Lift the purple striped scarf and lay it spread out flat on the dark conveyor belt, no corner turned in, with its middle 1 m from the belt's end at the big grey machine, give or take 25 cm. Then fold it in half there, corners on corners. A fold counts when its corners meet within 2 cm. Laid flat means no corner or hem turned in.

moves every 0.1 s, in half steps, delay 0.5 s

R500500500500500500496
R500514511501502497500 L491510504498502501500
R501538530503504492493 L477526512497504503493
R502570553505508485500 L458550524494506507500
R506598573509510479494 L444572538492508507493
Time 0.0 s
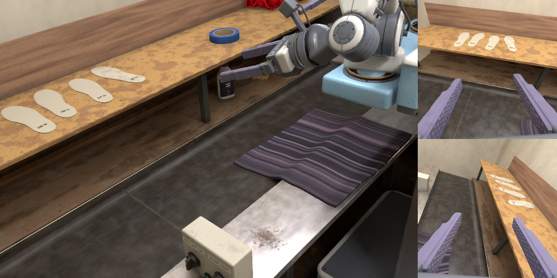C532 R552582556415531458449470581080e640502560 L506582450424534555553485583080e577505458

R512618583509512475500 L438590549490508506500
R522628586509512475493 L439602557489510505496
R531634582508510473500 L446612565486512502500
R541636579507510474494 L456620572484512498496
R546636572506508472500 L464626577483514494500
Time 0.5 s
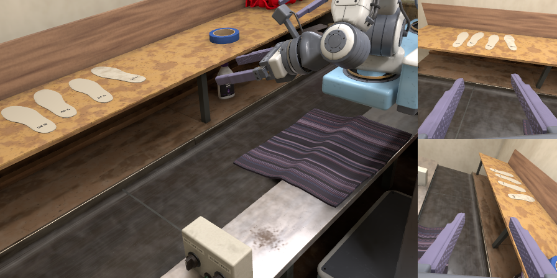C532 R552589561415535460450471582063e637503563 L502586451424534556555487583069e574506455

R554634564504508472494 L475628581482514492496
R560630558504506472500 L489630584481518490500
R563626550502504473494 L501632588478518489496
R569622541500504474500 L515632589478520487500
R571618532499502477495 L525632589477522486497
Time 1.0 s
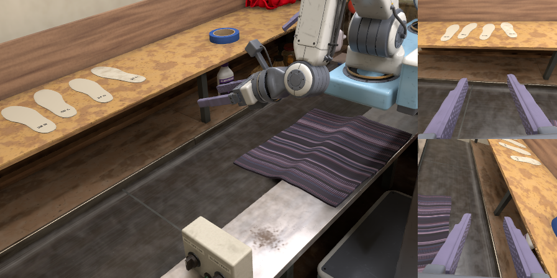C532 R557613577420551469451475584050e626510578 L491607463428537558561495579061e559515448

R574614524497502477500 L539628586477524486500
R575610515495500478500 L549626584476526484500
R577606508496500480500 L563624580475528482500
R578602501494498481500 L573622578475530482500
R578598494494498481500 L584616574477532481500
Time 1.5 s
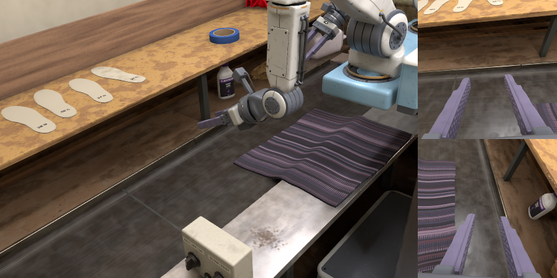C532 R568638587429565472450482585033e620523595 L489632480437549560570501571050e541527447

R575592489493498483500 L590610567477532481500
R568580486494498485500 L585594556480530482500
R556562484494498490500 L576576543481526486500
R538542487494498491500 L554552528487518490500
L532528515
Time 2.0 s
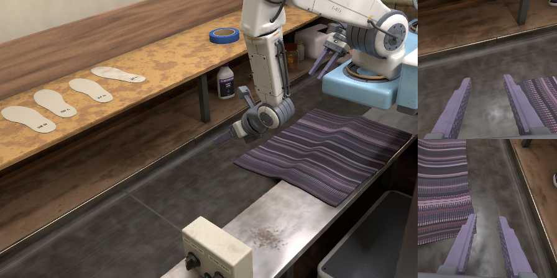C532 R583659590438573470448492585033e621538610 L500656496455565561582503557050e526540454

L516512507
R504504498 L505504502499502498500
hold
L500500500
L500500500500500500495
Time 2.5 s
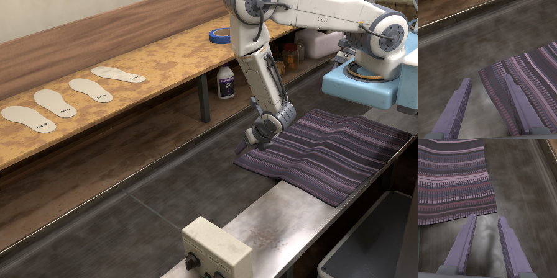C532 R594673587445576466447500585033e625552619 L515673505473576559591500542050e516553463

R485504491 L497502508
R462508475 L492508518500500500495
R439524460 L489524531
R427540452 L486542536
R435552457 L488554533
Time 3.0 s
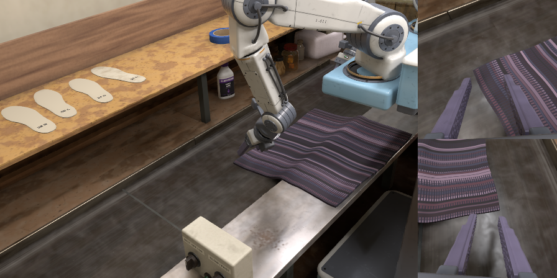C532 R595673587446577465447500585033e625552620 L515673505474576559591500541047e515553463

R456556471 L492556523
R476554484 L494552513
R489550494 L498548505
R497538497 L501538502
L500524500
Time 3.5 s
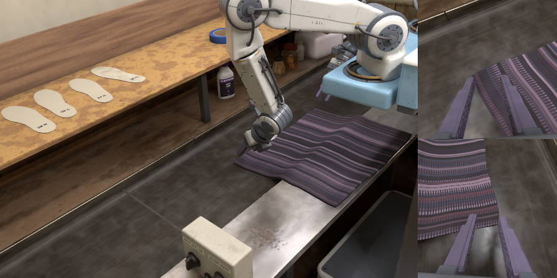C532 R586677581446577465447501585033e615555616 L514677510474577559591500541040e513556468

R500510500
hold
hold
R500506500502500499467 L500504500497500499460
hold
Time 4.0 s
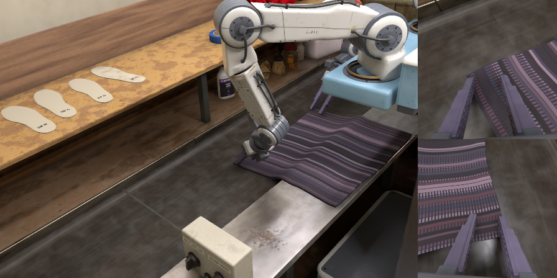C532 R582687578446576465447500585033e606567614 L513687512474576559591500541040e510568471

hold
hold
hold
R498490496 L493488494
R492466490 L490464491
R488444486 L487444488
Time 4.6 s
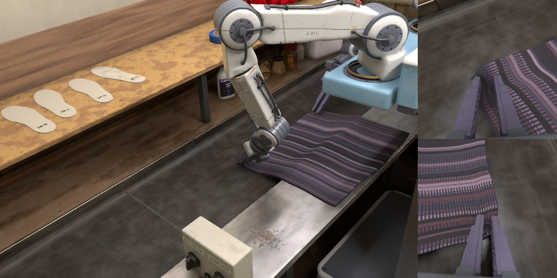C532 R582687578445576466447500585004e606567614 L513687512474576559591500540005e510568471

R486432486 L487432488
R489444489 L489444489
R495464493
L496482495
hold
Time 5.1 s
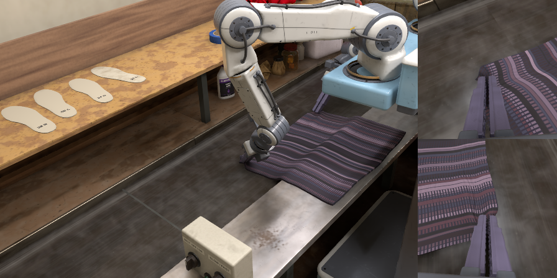C532 R581686578445576466447500585004e606566613 L513686512475577559591499540004e510566471

hold
hold
hold
hold
hold
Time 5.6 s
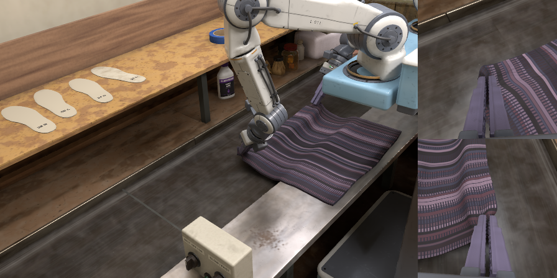C532 R579677576445577466447500585004e604556608 L512677510474577559591500540004e513556471

R489482483500498500500 L485482480501498502500
R474462463500496500500 L471462460
R458438435500494500500 L453438433501496502500
R449420417500492500500 L443420413500494500500
R444408404500490500500 L440408399498492501500
R443400398500488500500 L441400392498492501500
R446398394500488500500 L445398391498492501500
R452394392499488498500 L447394390498490501500
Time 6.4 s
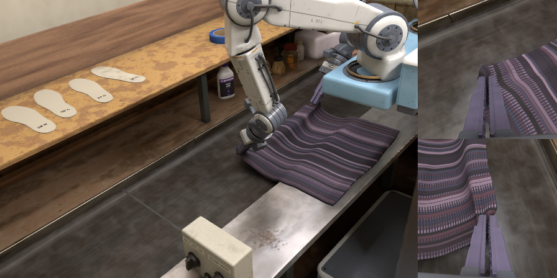C532 R578675574445576465446500584004e603554606 L510675509474577559591500541004e514554468

R456392393499488498500 L452394388497490499500
R461390393500488500500 L457392388497490499500
R465392391500488500500 L460392387498488501500
R470392389500486500500 L464392385500488500500
R474392388500486500500 L470390383500488500500
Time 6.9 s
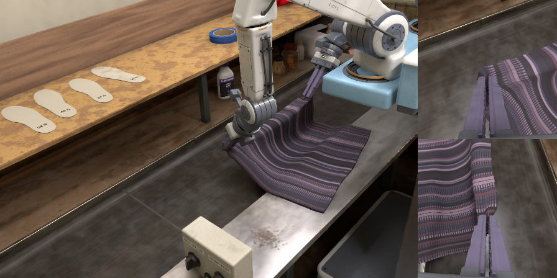C532 R567658557448576462441499581004e596536583 L500658492471576558590500544004e526537458

R478390388500486500500 L474390383500488500500
R486388391500486500500 L483386388498486501500
R493382397499488498500 L491382392497486499500
R505376407499490498500 L503374402497484499500
R514370417500492500500 L511370411497486499500
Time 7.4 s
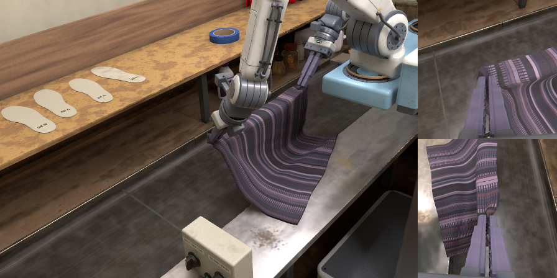C532 R559638536451577459435500576004e605517560 L491638471468576556587500550004e540524453

R521370429 L519370423500486500500
R523378441500496500500 L521378435500486500500
R519402458 L518402449500488500500
R515434472 L514430464
R504478490500500500500 L502476484498494501500
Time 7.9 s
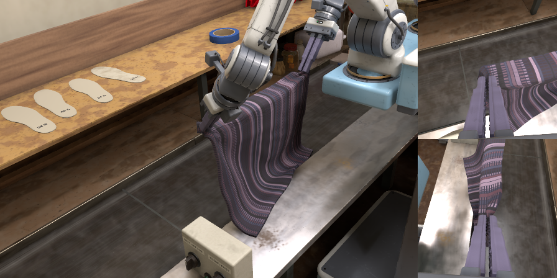C532 R556614514455577454429500570004e628504546 L488614449463577553582500558004e554515451

R493518505 L491516499
R480562521500502500500 L477562518
R469594534500504500500 L465594531
R457616548502508499500 L455614542
R448626558502510499500 L446622552500500500500
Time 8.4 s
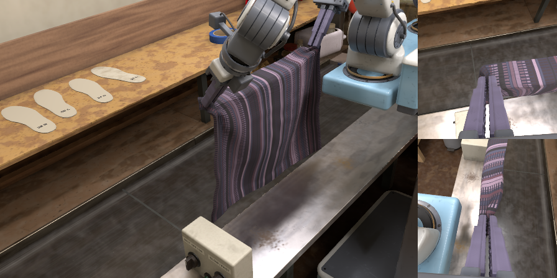C532 R559595504456577453427500569004e643500546 L491596439460577550578499563004e561511453

R439624568502512499500 L439620562
R433620575502514499500 L431618569500502500500
R427614581503516501500 L427610575498504501500
R424610583503516501500 L423606577
R421608586503518501500 L420604580499504503500
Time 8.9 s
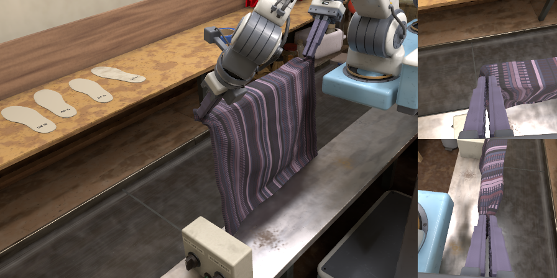C532 R555605507455576453428501570004e632503545 L487606442459577550577500564004e556514451

R421606586500518500500 L420604580501504502500
R421608586500518500500 L420604580501504502500
R422610585500518500500 L421606577500504500500
R424610583502518499500 L423608577498504501500
R425612582502518499500 L423610577498504501500
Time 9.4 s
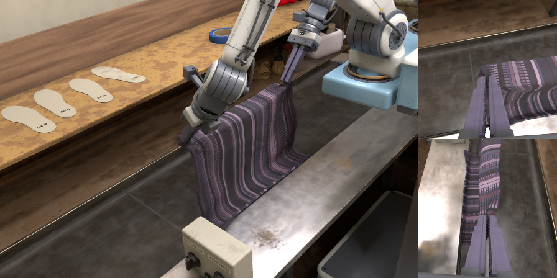C532 R542628520451576458434500576004e608515548 L474629455461577550578499562004e540525450

R427612580502518499500 L425608576499504503500
R428610579500518500500 L428606572501504502500
R436600571500516500500 L434596566
R444586564500514500500 L443584557
R453574554503512501500 L450572548
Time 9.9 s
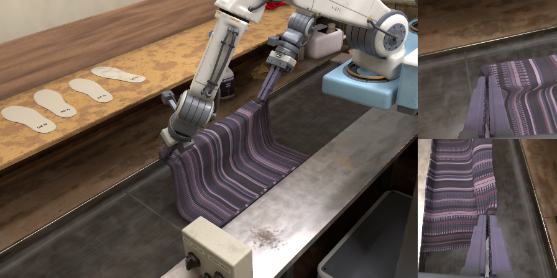C532 R527649535447576463443501582004e590533556 L459649470462577552580499560004e524542455

R458566550 L457564543
R461562546502508499500 L458560541
R461560546500508500500 L460558540
R463556543 L463554537
R468550537500506500500 L468548532498500501500
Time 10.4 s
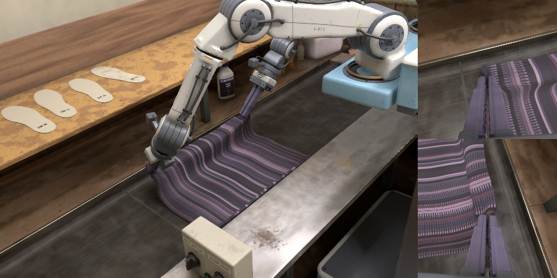C532 R513669549444576468452501588004e579553563 L445669484463577553582499557004e513562462

R478534526 L477532522
L487518512
hold
hold
hold
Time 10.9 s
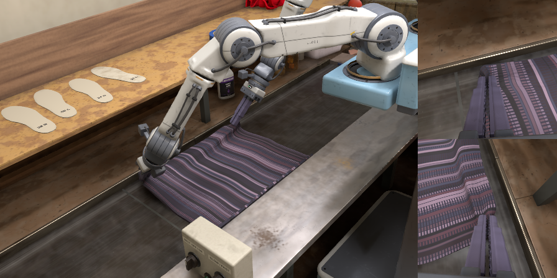C532 R505681557442576471456500590004e576568568 L437681492463576553582499557004e509578468

hold
R501500502500500500518 L498500501500500500530
hold
hold
hold
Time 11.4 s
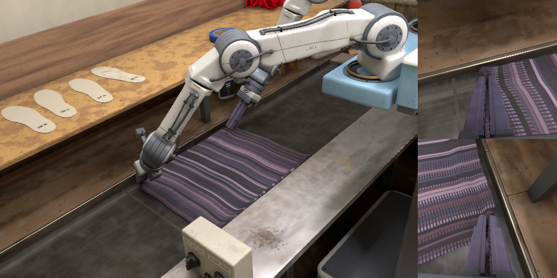C532 R502685560442576472457500590004e576573569 L435685495463577553582500557004e509584470

R502494499 L502494499499496498500
R504484498503498501500 L504484498500488494500
R506472498503496501500 L505470496497476488500
R509460496503494503500 L509460494495466483500
R515456494502492504503 L512454493494458481500
R517454495502490504500 L515454490492454480500
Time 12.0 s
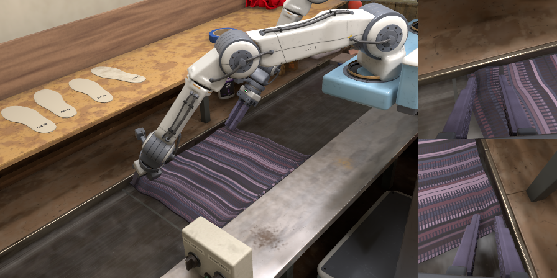C532 R502685561442576472457500590022e576573569 L434685495463577552582500558034e509584470

R521458494502490504500 L519458488492452481500
R525462492501490502500 L521464487492450481500
R530468490503490501500 L526468483491450484500
R536472488502490499500 L528470480492450486500
R540472486502490499503 L534472478493450488500
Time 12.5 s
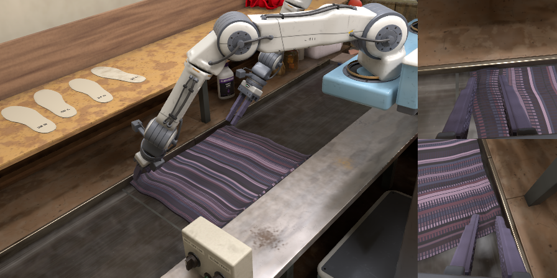C532 R504679560441576472455498589025e577568569 L436679494461581544570495572034e509574472

R546474486499490498500 L537474474494448490500
R550476484499490498500 L541476473492448490500
R552478485498490496500 L544478471493448492500
R553482483498490496500 L546482469491448493500
R556484484498490496500 L546484469491448495500
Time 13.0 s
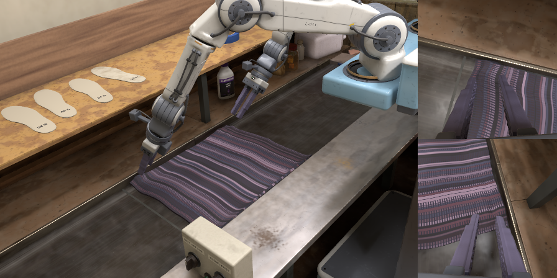C532 R509672558443576469449497586025e579560570 L440672491459587526542492591034e511560477

R552488483499490498503 L544490471490450497500
R546492486499490498500 L540492475491456499500
R538496487499492498500 L535496479492460501500
R539498489499492498500 L530498479493460505500
R540500488499492498500 L532500478492456507500
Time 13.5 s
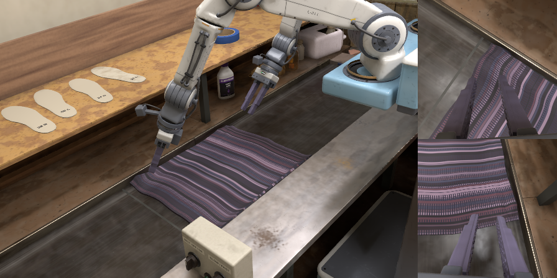C532 R520668555446577464443498582028e582551570 L448668485458591505505496600034e515548482

R542500487499490498500 L534502478491454510500
R542502485499490498500 L536504477490450513500
R542504485500488500500 L536504477489450515500
R542508487500490500500 L534508478488450518500
R540510488498490501500 L534510478489454520500
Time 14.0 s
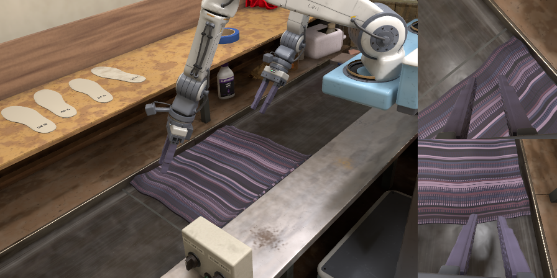C532 R527667553449577461438499579031e583549570 L455667481459590490479501598034e516545486

R539512489497490499500 L532512478487456522500
R534514488497490499500 L527512481489462522500
R529514491 L522512485491468521500
R519510494 L515510490
R512506497500498500500 L509506494497488510500
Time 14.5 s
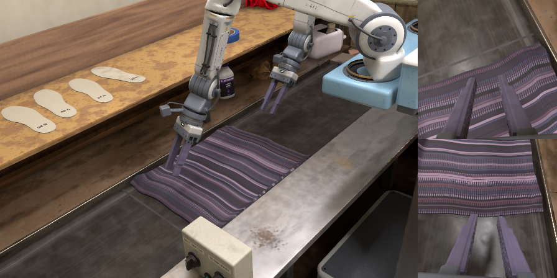C532 R535667550452577458433499575031e584547571 L461667477457585470448504585034e517545492

hold
R502502499
hold
hold
R497502497 L498502496
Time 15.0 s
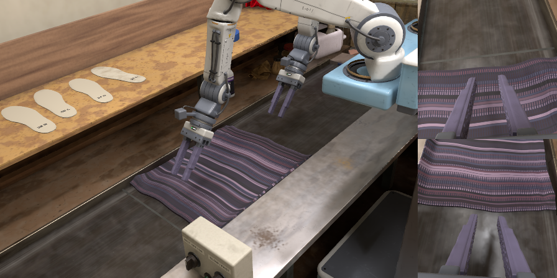C532 R541670549454577455430500571031e584549573 L466670473455577456430500572034e515550498

R482510482 L485510484
R463522463 L471522471499500498500
R447540448 L457542457
R440558442 L453560452
R451568453 L463568461
R468568468 L474568474
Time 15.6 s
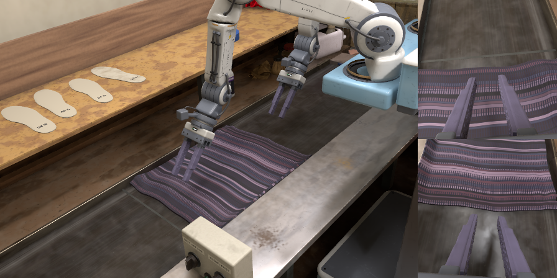C532 R541670548455577455429500571031e584549573 L466670473454576455429499571034e515551498

R483560485 L488560487
R493550494 L493552494
R497534499 L497534499
R500520500 L500518500
R500508500 L500506500501500502497
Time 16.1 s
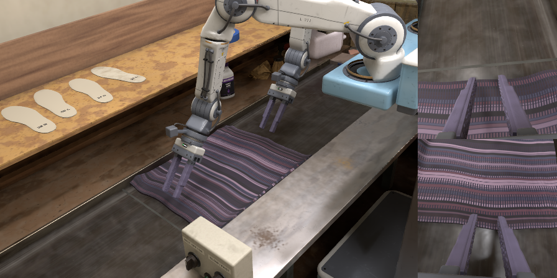C532 R532679539455577455429500571031e578558565 L458679466455577455429500571034e511559493

R500506500500500500493 L500506500500500500492
hold
R502506499500500500493 L503504501500500500493
hold
R502506499499500498493 L503504501502500499493
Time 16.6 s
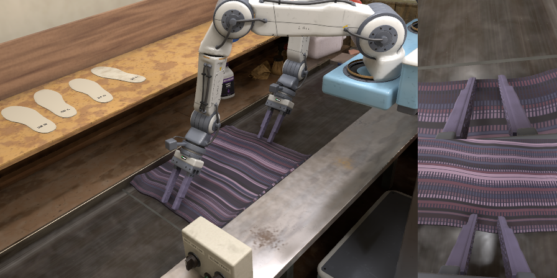C532 R530687538454577455429500571031e576566564 L457687465455577454429500571034e509568492

hold
R502506499501500497495 L502504499501500497494
hold
R502506499502500499497 L502504499499500498496
hold
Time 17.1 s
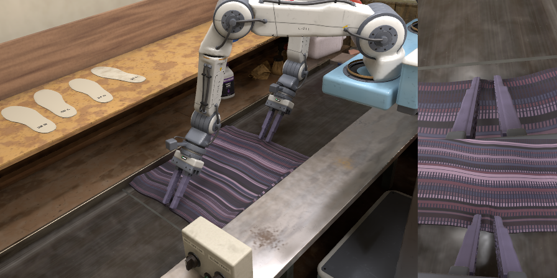C532 R530687538454576454429500571013e576567564 L457687465454576454429500571015e509569492

R503504501 L503502501
R503488501 L503486501
R503468501 L502468499502500499497
R502446499 L502446499
R502430499 L499430498500500500497
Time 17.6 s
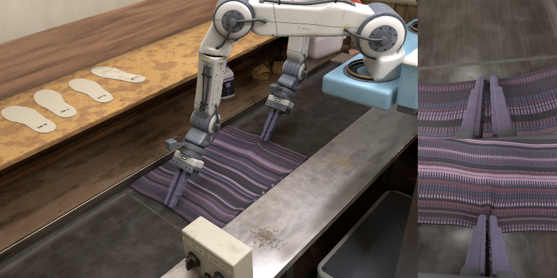C532 R530687538454576454429500571004e576567564 L457687465454576454429500571008e509568492

R502432499 L500432500500500500500
R500444500 L500442500
R500464500 L500462500
R500480500
hold
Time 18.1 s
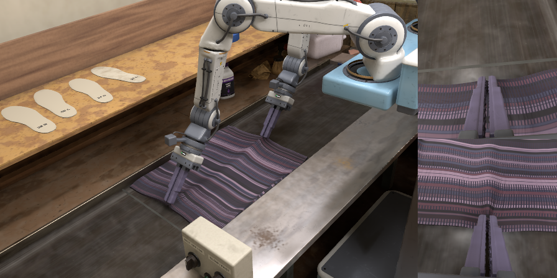C532 R530682538454577455429500571004e577563564 L457682465454577455429500571003e510565491

hold
hold
hold
hold
R511476489 L511476491
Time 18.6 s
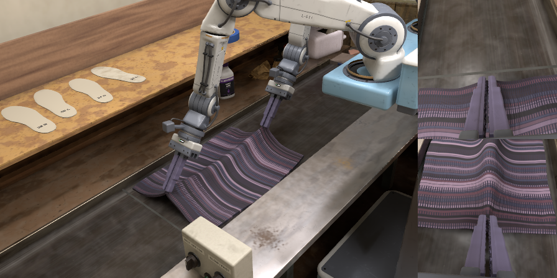C532 R530673538454577455429500571004e579554563 L457673465454577455429500571003e512556491

R521450478 L521450478
R537418463 L535416464
R548396453 L546396453
R557384444 L555384445
R562380440 L560380441
R563382438 L563382438
R562388440 L561388438
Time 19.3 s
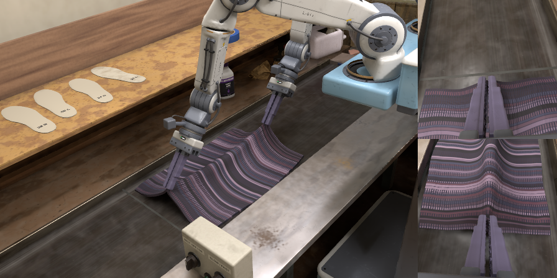C532 R532669536454577455429500571004e580551562 L459669463454577455430500571003e513553490

R554404448 L554404446
R542424459 L542426459
R517458484 L517458482
R492490507 L492490507
R463522537 L463522537
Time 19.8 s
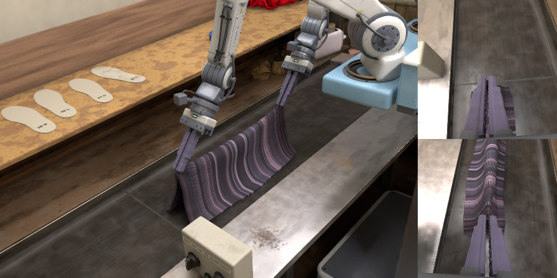C532 R543647526454577455430499571004e591530554 L469647453454577455430500571003e524532483

R440546559499502498500 L441546561500502500500
R425566576500504500500 L427566575500504500500
R421582582500506500500 L421582582500506500500
R422596579500508500500 L422596579500508500500
R425604576500510500500 L423606577500510500500
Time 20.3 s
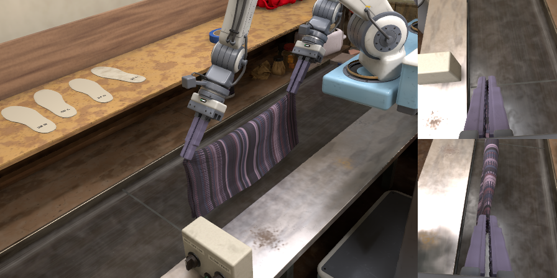C532 R547637522454577455429500571004e602519550 L474637448454577455430500571003e534522480

R427610575501512502500 L426610573501510502500
R429612574501512502500 L428612572501512502500
R429612574501514502500 L429612574501512502500
R428610572500514500500 L429608574500514500500
R434600570500514500500 L432598571500514500500
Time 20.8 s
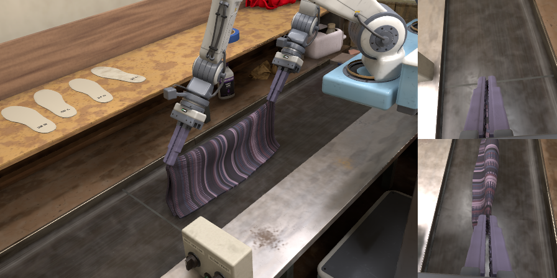C532 R534650534454577456431501573004e591531558 L461650461454577456432501573003e524533487

R438586564500514500500 L438584564501514502500
R444568559501514502500 L443568557501516502500
R446554554501516502500 L448554553499516503500
R451540550500516504500 L451542550498516505500
R456530546498516505500 L456530546496516506500
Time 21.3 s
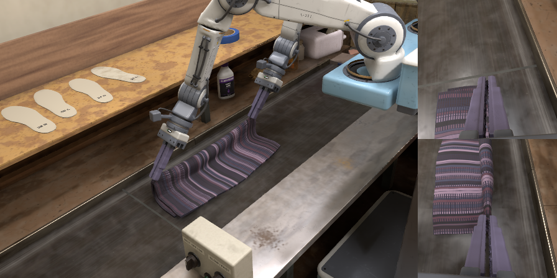C532 R520672548450576459437501578004e580553567 L447672475450577459437500578003e513556495

R470518532498512505500 L468518532
R482510518
L492504507501504502500
hold
hold
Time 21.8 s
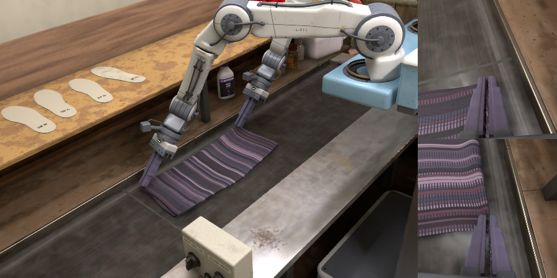C532 R509684559446576464445500583004e577570572 L436684486446576464445500583003e510573500

hold
hold
R500502500500500500514 L500500500500500500515
hold
hold
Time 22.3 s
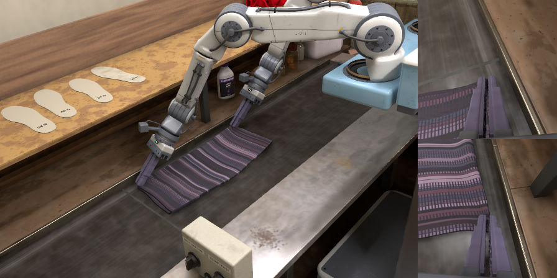C532 R506685562443574465448500586004e577574574 L433686489443574466449500586003e510578502

R500500500
R502496499500500500510 L502496499500500500510
R506476498 L508476499
R516448496500500500514 L516450496500500500515
R530418490 L528420489
R546398486500500500512 L539400478500498500511
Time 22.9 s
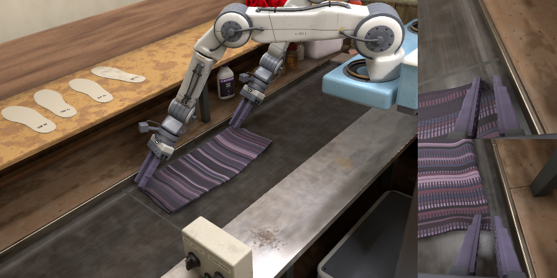C532 R506686563443574465448500586018e577575574 L433686490442574466449500586018e510578502

R565394480500496500500 L550392463499496498500
R581396476502494499509 L558394451501494497509
R596406470501490497500 L566404439501490497500
R607416465501486497506 L572416432501486497506
R612430463500484496500 L576430426501484497500
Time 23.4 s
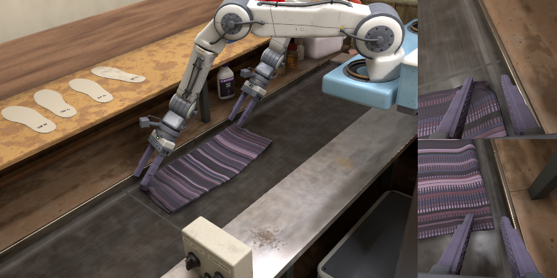C532 R508680562443574465449500586042e578568574 L435680489442574466449500586043e510571502

R612442463502484495500 L576444428502484495500
R599458466503484497500 L566458434503486497500
R579472472501488497500 L554472448501488497500
R551484482 L534484467
R528492489499496498500 L518492482
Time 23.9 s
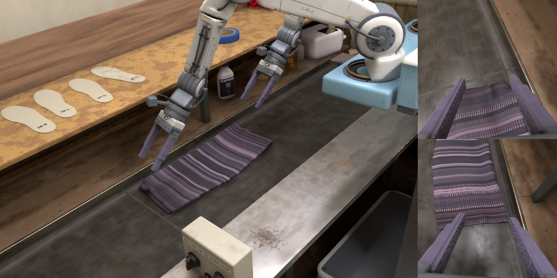C532 R525659557445575463444500583069e587541572 L447659479445575463444500583069e517545495

hold
R504500498
hold
L500500500
L500504504500500500460
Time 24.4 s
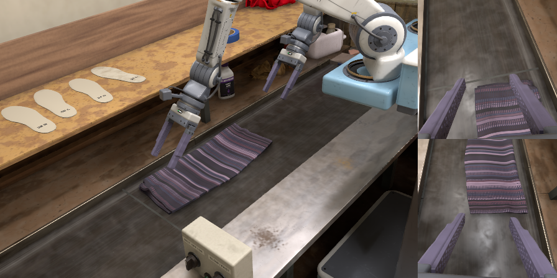C532 R541652552449576460438500578069e593533570 L457652468449576460438500578069e521537491

L495516524500506500460
L490534549500514500460
L481558575500524500470
L472578589500532500500
L461594591500536500500
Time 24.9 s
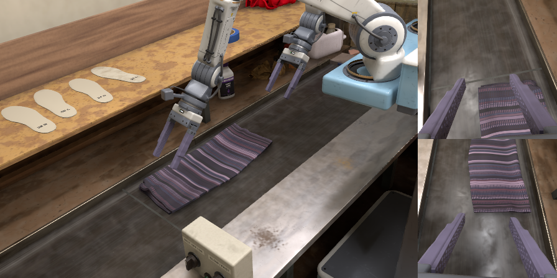C532 R542652551450577460437500578069e593532570 L458652467450576460437500578069e521537490

L454602583500536500500
L450602568502534499500
L449598551502532499500
L451584533502526499500
L455570516500520500500
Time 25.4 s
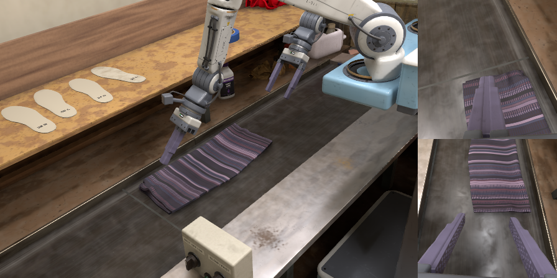C532 R542652551450577460437500578069e593532570 L454663480444576467449500586000e517546496

L457550505501514502500
L456534498
L456520492
L457510489500502500500
L459506489
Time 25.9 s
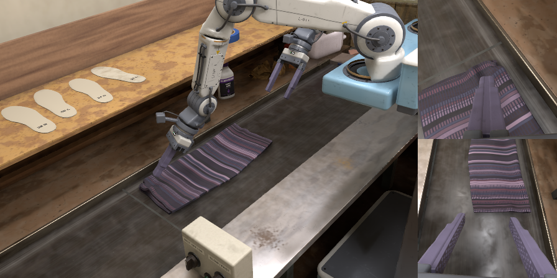C532 R542652551450577460437500578069e593532570 L446679489440577478466500594000e512561498

L459502489
L461498488
L462490487
L469472489
L480454489500498500510
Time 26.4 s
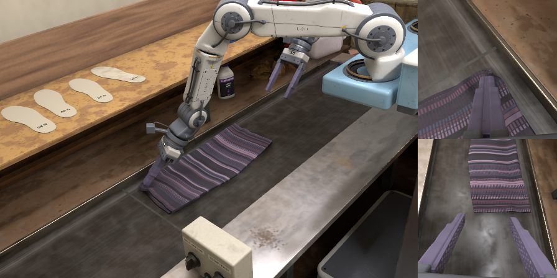C532 R542652551450577460437500578069e593532570 L437685489439577481471500596000e509570496

L500428489500494500500
L522410485500488500516
L549396478500480500500
L570390470500474500512
L586394463500468500500
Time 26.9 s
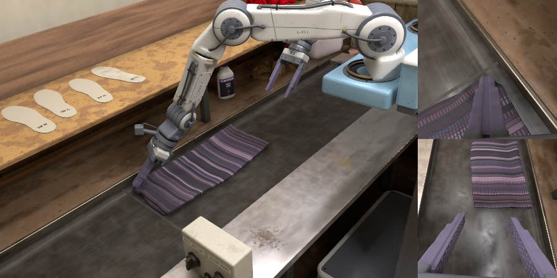C532 R542652551450577460437500578069e593532570 L430683486439577481471500596009e509572493

L593402458500468500505
L586424461500470500500
L572444464499476498500
L549468476499484498500
hold
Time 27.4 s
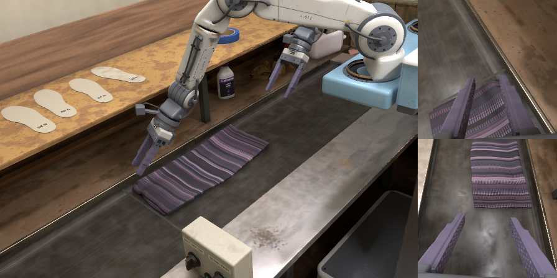C532 R542652551450577460437500578069e593533570 L437666483441577475461500592037e512557494

hold
hold
hold
hold
hold
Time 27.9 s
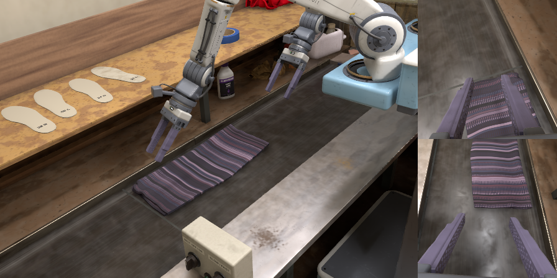C532 R542652551450577460437500578069e593532570 L451653476446577466446500584042e520539493

hold
hold
hold
hold
hold
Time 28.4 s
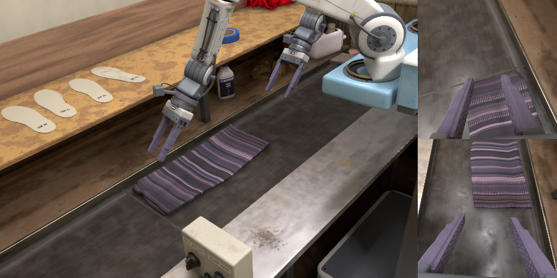C532 R542652551450577460437500578069e593532570 L452653476446577465446500584042e520539493

hold
hold
hold
hold
hold
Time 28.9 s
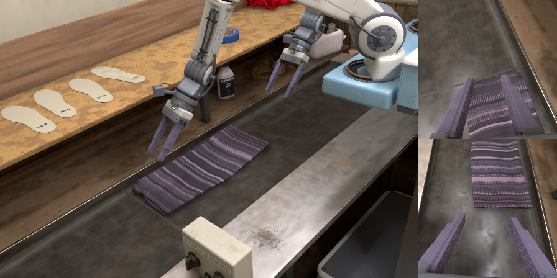C532 R542652551450577460437500578069e593532570 L451653476446577465446500584042e520539493

done
